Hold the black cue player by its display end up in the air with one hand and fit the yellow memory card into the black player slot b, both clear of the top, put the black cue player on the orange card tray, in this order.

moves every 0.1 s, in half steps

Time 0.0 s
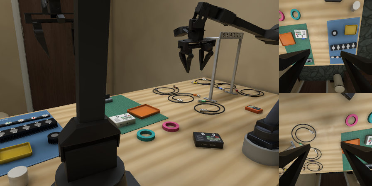C518 R553538436502600500413501450066 L444523396501600499413500450066

R500478500501500506500 L500492500502500502500
R504476502497504508500 L510494501502498500500
R510470501493510511500 L528500499502494498500
R518466502489520513500 L550510497502488496500
R525462503488528515500 L572520492501484494500
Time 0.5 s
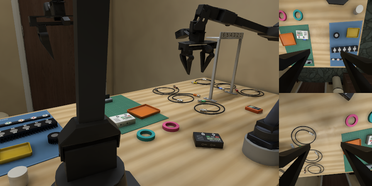C518 R554540435501600497410499456066 L448525396503600497416501446066

R530472503484534516500 L589526490501482494500
R534484500481538514500 L606532491499480492500
R534488500481540514500 L616536490497478490500
R534490500481542514500 L620538491497476490500
R532492501479542514500 L620538493499476488500
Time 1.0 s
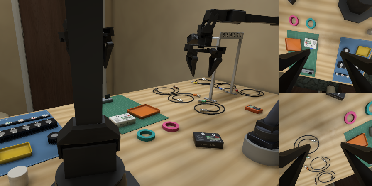C518 R560543436494599486402492483066 L469533394509599494427503432066

R532492499479542514500 L618536493499476488500
R532494501479542514500 L616538494497476488500
R534494500481544514500 L614544492495474488500
R534496500481544514500 L614544490495474488500
R534496500481544514500 L616542490495474488500
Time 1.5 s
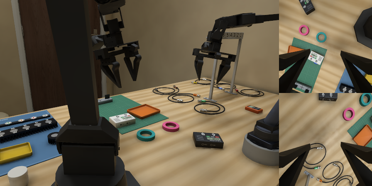C518 R567548435484596476402488515066 L492543393518598492442504419066

R532496501479542514500 L618542491495476488500
R532496503479542514500 L618546491495476488500
R532498503481542512500 L616550492495476488500
R532500503481544512500 L614552492495474488500
R534502502481544512500 L616550490495474487500
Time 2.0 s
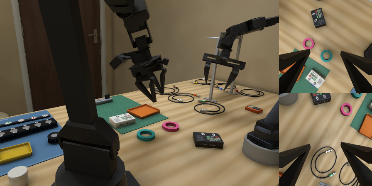C518 R574552435473592471411488545066 L515553391526596492459504409066

R535502504481544514500 L618548489495474487500
R535502504481544514500 L622544493497474486500
R532502503481544512500 L629538498499474486500
R530504503481544512500 L631536498499474486500
R529504505481544512500 L628536496497474486500
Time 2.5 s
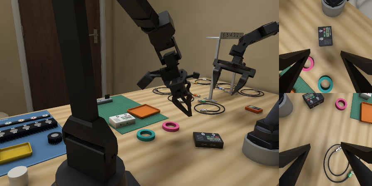C518 R582557436459586469430492571066 L539562389535593494477502403066

R529504505483542512500 L619532499497476486500
R527502507483538512500 L605526503499478488500
R523500506487532509500 L587518505501480488500
R517496504489526509500 L571510504501484490500
R510492503493518507500 L551502507501490492500
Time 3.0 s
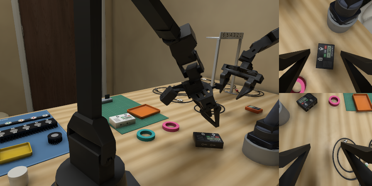C518 R587560436450582472448498585066 L556569387541591496491500400066

hold
hold
hold
L511490509
L511502509504502500500
L511518507502506502500
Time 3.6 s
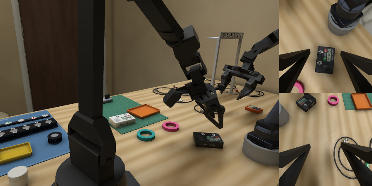C518 R588561437449581472450498587066 L558570387541591496493499400066

L508540501503508506500
L506554495501510508500
L506558495
L505554493
L506544497
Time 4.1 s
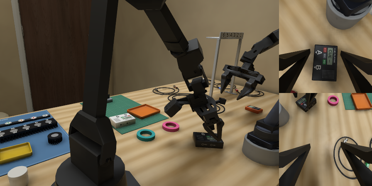C518 R588561437449581472450498587066 L558580387537593494487499401066

L506532497
L506518499
hold
L504502500
hold
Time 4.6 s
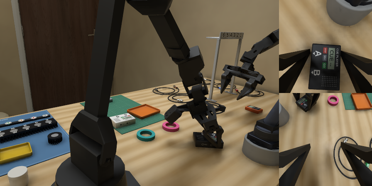C518 R588561437449581472450498587066 L559585386536593494488499401066

L504498500500500500460
L502498500500500500460
L502496500500500500460
L504496500500500498490
L504492502502500498490
L509468507504500496490
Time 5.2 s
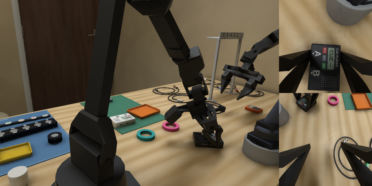C518 R588561437449581472450498587066 L559585386536593494488498401054

L512442515505500493500
L513418523507496493500
L512404539509490493500
L509424563508480495500
L505450588506470497500
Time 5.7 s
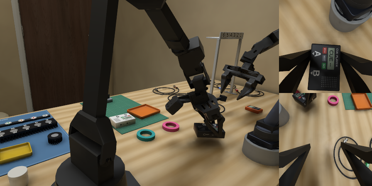C518 R588561437449581472450498587066 L560577389536593496492498400054

L504466612506462497500
L504478626504456498500
L504484632506456497500
L505488636506454497500
L505492636508454497500
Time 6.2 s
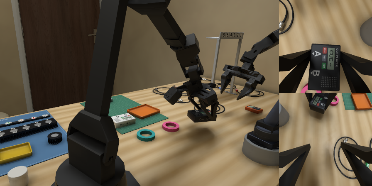C518 R588561437449581472450498587066 L560575412536593508522499402054

L503494637508456497500
L504500626508460497500
L502512608508466497500
L502532572506476497500
L500546540504488498500
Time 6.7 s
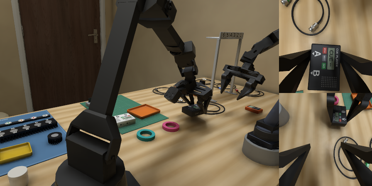C518 R588561437449581472450498587066 L559580433532593518548501412054

L502540520
L503526512504498498500
hold
hold
L500500502
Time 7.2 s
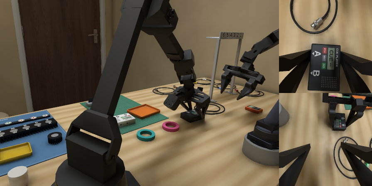C518 R588561437449581472450498587066 L559586435532593520550502413054

L500500502
L500500502500498500512
hold
hold
hold
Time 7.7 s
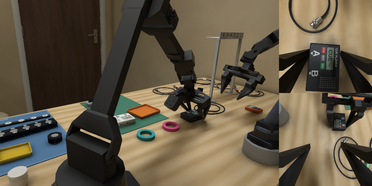C518 R588561437449581472450498587066 L559586434532593519550501414066

R494484499 L499490506
R488486499 L501458510506500497500
R480488500 L498422516510500495500
R474490501 L481398526508500495500
R468494501 L458382539510498497500
R466494500 L423390553508498501500
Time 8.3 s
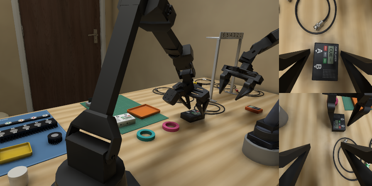C518 R586561437449581472450498587066 L557580435531593519550501413066

R464496498 L392404562504494504500
R459496496 L374416566503494506500
R457498497501500506500 L366422567503492506500
R453500497 L368432562501494508500
R452502499 L369438558499494508500
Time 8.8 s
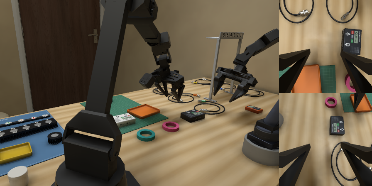C518 R580563436448581472450498587066 L532571446524596516553501415066

R450504499 L369438556499496510500
R450506499 L367442556499494510500
R450504499 L369446554497494510500
R449502497 L371450554497494510500
R452500499 L369460552497494510500
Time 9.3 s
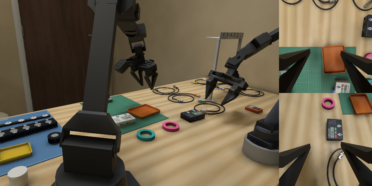C518 R572567436448581472451498587066 L506562456517598513556501417066

R454502499 L367472553497494510500
R458500499 L363484553497494510500
R460498498 L361494555497494510500
R462494498 L363498553497494510500
R464494498499502506500 L367500551499494510500
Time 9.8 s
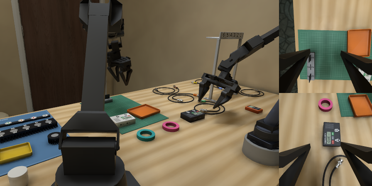C518 R567570436448581472451498587066 L482562465510599509558501419066

R468494497 L374498548499496510500
R472494497 L386498544499496510500
R474492499 L407496534499496508500
R474490499 L430492524501496508500
L457484515
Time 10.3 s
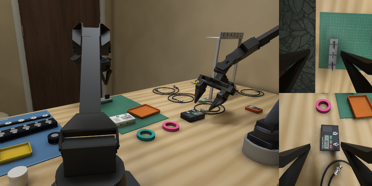C518 R562571436448581472451498587066 L458566473504600504561501421066

hold
hold
R488486499
R490488501 L500486502504502502460
R495496507496502502500 L512486497504500502500
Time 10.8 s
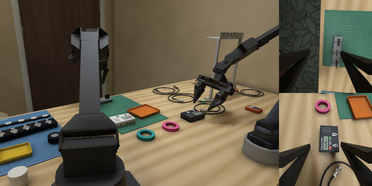C518 R562571436448581472451498587066 L455564474502600507561504421066

R498504514490506499500 L525486491506500501500
R498512522484510498500 L541482486506500501500
R497518525481512496500 L550484483506500501500
R486524516486510500500 L548500479504500502500
R474528503490508503500 L538512482504500502500
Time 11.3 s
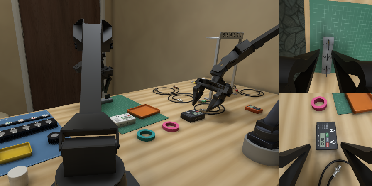C518 R561575440448579468455506589066 L462572470502600503562501421026

R471524493 L521516490504500502500
R473516493 L508520497502500502500
L500506504
hold
R486488500
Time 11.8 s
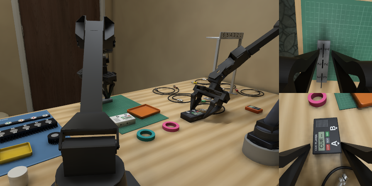C518 R559581439447578467457509590066 L465579468502600501561500421026

hold
L501488506
L500476514508498501500
L498464522512500501500
L499460524514500500500
hold
L500466518
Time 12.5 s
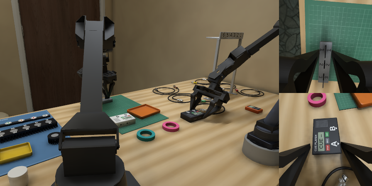C518 R559581439447578467457509590066 L465578469502600504562502421026

hold
hold
R488486501503500506495 L499474512508500501489
R488486501503500506460 L499476510506500501474
R490486499500500504460
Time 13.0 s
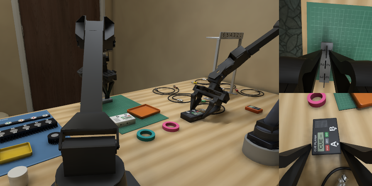C518 R559581439447578468457508590057 L465577470502600505562503421011

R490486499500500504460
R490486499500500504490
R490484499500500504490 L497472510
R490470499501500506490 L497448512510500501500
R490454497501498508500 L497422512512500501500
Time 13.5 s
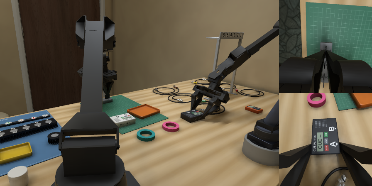C518 R559581439447578468457508590055 L465577470502600504561502421001

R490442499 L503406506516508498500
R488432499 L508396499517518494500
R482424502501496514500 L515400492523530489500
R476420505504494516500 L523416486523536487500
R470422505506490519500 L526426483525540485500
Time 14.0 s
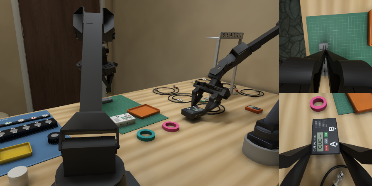C518 R559577438447578467456508589055 L467569468506599508552504414002

R466424506506486521500 L528430483525540485500
R464438506508484521500 L530430483525540485500
R462452504508484519500 L532432482527540485500
R462454504506484519500 L532434482527540485500
R462456502506482519500 L532434482527542485500
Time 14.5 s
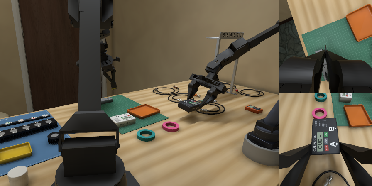C518 R554569439444575465445498584055 L474562464522596516521511403001

R464458504506482519500 L532436480525542485500
R462458504508482519500 L532438478522542484500
R462456504508482519500 L534438478522540484500
R462454502508482519500 L534436476522540484500
R464454502506482519500 L536436476522540484500
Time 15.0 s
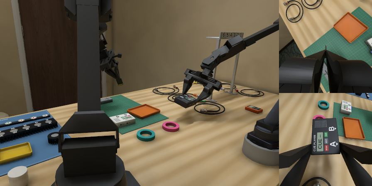C518 R548564439441571461435487575055 L480557459538591517493522403001

R464454504506484519500 L535436474523542486500
R466456504506484519500 L535436474525542485500
R466458506508484521500 L533436474524542483500
R466460504508482521500 L531436474522542484500
R466462504508482521500 L527436475522542484500
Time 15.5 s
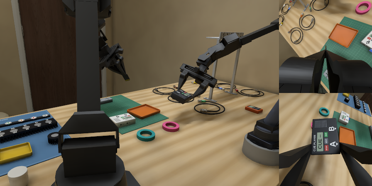C518 R544560439439567458428476565055 L486552455551585514469534411001

R464464504506482519500 L526434477525542485500
R464466504506482519500 L526432479527542485500
R464466502506482519500 L526442479524542483500
R464468502506482519500 L526452479522542484500
R466468500506482519500 L526454479522542484500
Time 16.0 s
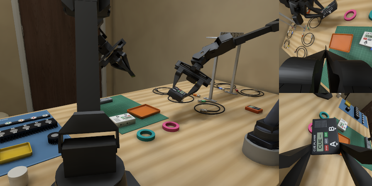C518 R538557439438563453423464552055 L492546449564576504447549431001

R466470502508482521500 L528454477522544484500
R466470504508484521500 L528454477520544484500
R466470504506484521500 L530456477520544484500
R466470504506484519500 L532456476520544484500
R468468503506484519500 L532456476520544484500
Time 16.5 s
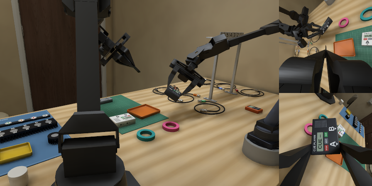C518 R533556439438559448422452539055 L497540443572569492435562456001

R470470503506484517500 L532458476520544484500
R472470503506486517500 L530462477520544484500
R474470505504488516500 L534472476520546484500
R478468504503490514500 L540484478520544484500
R480470504503492512500 L544500481518542484500
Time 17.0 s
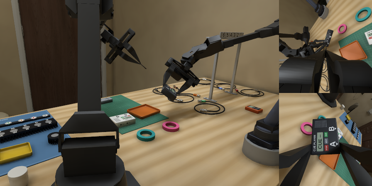C518 R529555439439557445422444529055 L503537438574563477433573485001

R484470502503494510500 L547508485514536484500
L541508492513530489500
R490476501501498508500 L532502497511522491500
L520494500511514493500
hold
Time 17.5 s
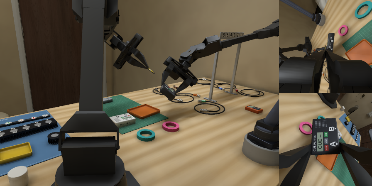C518 R527554440439556444423442526055 L510540436573559466438578503001

hold
hold
L507490493508500499500
L512494481510500501500
L519506468512498501500
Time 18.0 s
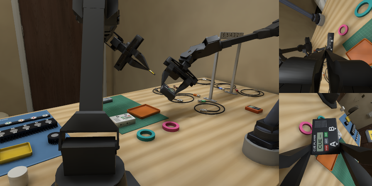C518 R527554440439556444423442526055 L510542435573559466438579504001

L524506459
L526508461512498501500
L523508469
L516498480510500501500
hold
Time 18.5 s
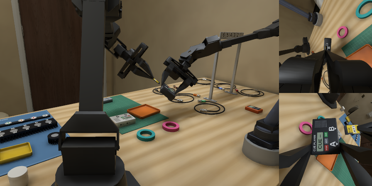C518 R527554440439556444423442526055 L514548429573560469438578505001

L504480496
hold
L502478500
L508488499504500500500
L512500501502500498500
L516506500
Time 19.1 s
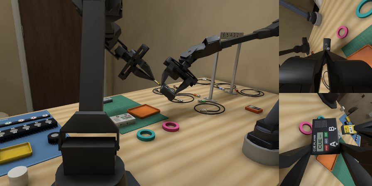C518 R527554440439556444423442526055 L515549428573561469437578506001

L516508500500500498500
hold
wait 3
L504492502
L506492501504500500500
L512494501504502504500
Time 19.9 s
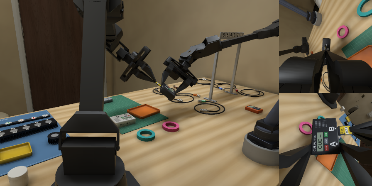C518 R527554440439556444423442526055 L516551428573561469437578505001

L518496500503502506500
hold
R494472503
L516492500
hold
L516490498
L519482494508504499500
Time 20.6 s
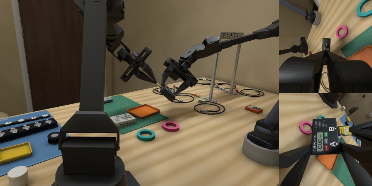C518 R527555439440556443422442525055 L517552428572562469435576504001

L521476490
L521474488510504499500
hold
hold
hold
L521476488
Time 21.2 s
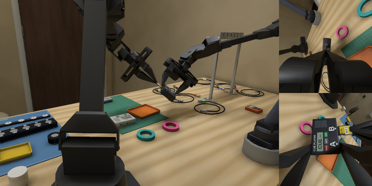C518 R527555439440556443422442525055 L517551428572563470435576505001

L522476484
hold
hold
hold
hold
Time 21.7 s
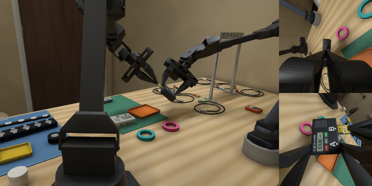C518 R527555439440556443422442525055 L518552426571563470435576505001

L517488492504504498500
L517500492502504496500
L515504492
hold
hold
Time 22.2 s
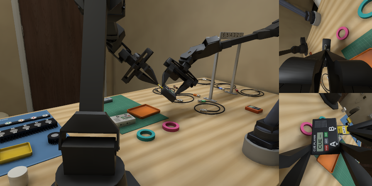C518 R527555438440556443422442524055 L518552426572563469436576505001

hold
L517502494
L521506494
L525512493
L527514493502502496500
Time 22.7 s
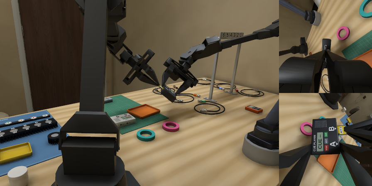C518 R527555438440556443422442524055 L520554426572562469436577505001

L527514491
L529514489500502496500
L531516489
L531516487500504498500
L527514489500504498500
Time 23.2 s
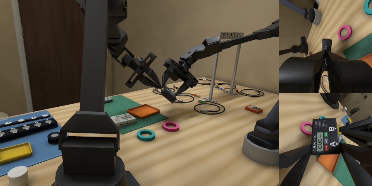C518 R528556438441557443422442523055 L522556425574561471437578504001

hold
hold
L525506487
hold
L523502489500506500500
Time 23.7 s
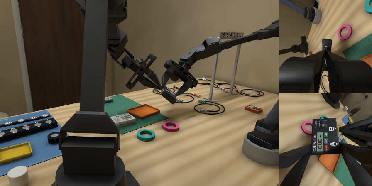C518 R528556438441557443421442523055 L522557425574560471438578504001

L515486494504506500500
L508470499506506501500
L498462500508506501500
L490458503
L490458503
hold
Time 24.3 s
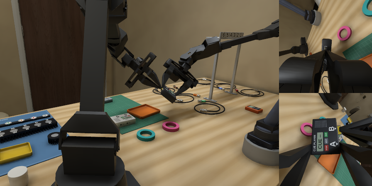C518 R527555437441556442422443525055 L521555425573561469437578505001

hold
hold
L495466507510500499515
hold
hold
hold
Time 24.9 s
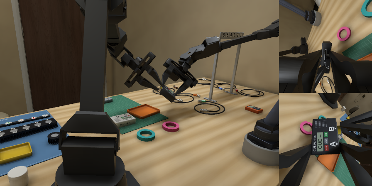C518 R527556440440556443422443526055 L521555425573561469437578504016

L497466506
L483458510
L467446512
L449432514513500505500
R492464501 L441424510515500512517
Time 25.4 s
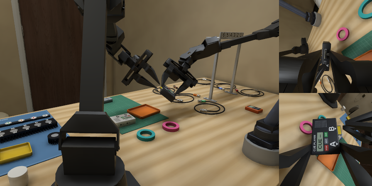C518 R527555440440556443422443526055 L517553425573561469437578505016

R488468501498504504500 L448430500520502522500
R482472502498510500500 L465442490524502532500
R478480500493516495500 L478450482524504536500
R474490501493520489500 L488456479526504539500
R472496499490522483500 L491462475524504540500
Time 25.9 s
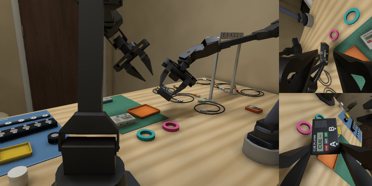C518 R525556440439558446421449534055 L509545424558577475423562513033

R470498501488526481500 L491464475524504538500
R470500501488526479500 L489466477522504534500
R470500501487526477500 L488468479521504530500
R470500501487526477500 L490470483519502524500
R470500501487526477500 L493474487516502518500
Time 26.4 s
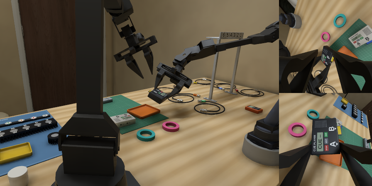C518 R521561441441564451422469554055 L507542419538591483411541521033

R470500501487526477500 L497476492511500513500
R470500501487526477500
R470502501487526477500
R470504501488526479500
R472502501490524481500 L500480498508500499500
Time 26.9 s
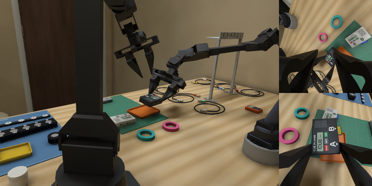C518 R516566442445571456431492572055 L506542419533593485409535522033

R474500501490520483500
R478494500493516489500
R482492500495510492500
R486484500498506498500
hold
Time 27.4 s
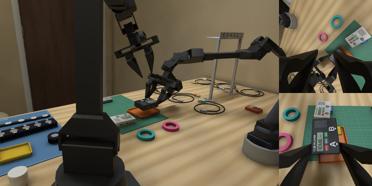C518 R513570442449575458440504580055 L506542419533593485409535522033

hold
hold
R489482509
R486490524500500504500
R486502534
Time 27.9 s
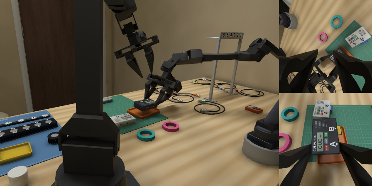C518 R512571443450576458440504580055 L506542419533593485409535522033

R488512538
R489518531500502504500
R492520519
R490512505498502504500
R492504501
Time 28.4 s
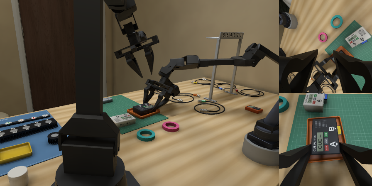C518 R512578448450576458441505580055 L506542418533593485409535522033

R496506500
hold
hold
hold
R500506500502498500511
hold
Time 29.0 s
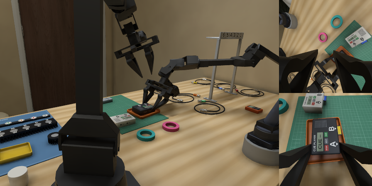C518 R511578448449575458441505581056 L506542418533593485409535522033

hold
hold
R496474496503496506500
R492434499503496510500
R498404498
R512384497
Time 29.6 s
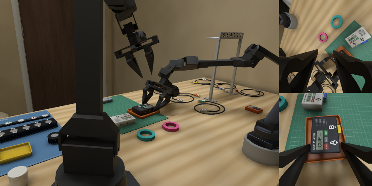C518 R512579448450576458441505580066 L506542418533593485409535522033

R532362497
R556348498
R566352499
R568366501501502510500
R559382502
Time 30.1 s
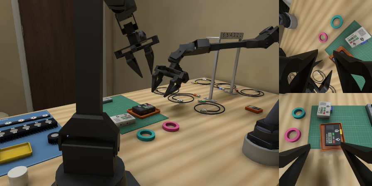C518 R522561447450576458440505580066 L506542418533593485409535522033

R548402501501502508500
R534418498
hold
hold
hold
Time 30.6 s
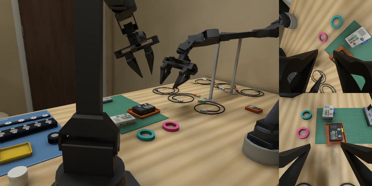C518 R529554447451576458440505580066 L506542418533593485409535522033

hold
hold
hold
hold
hold
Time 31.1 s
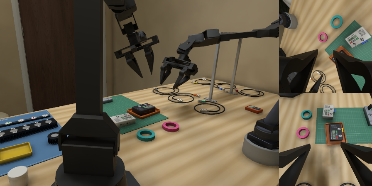C518 R529554447451576458440505580066 L506542418533593485409535522033

hold
hold
hold
hold
hold
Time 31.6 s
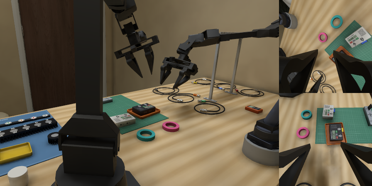C518 R529554447451576458440505580066 L506542418533593485409535522033

done
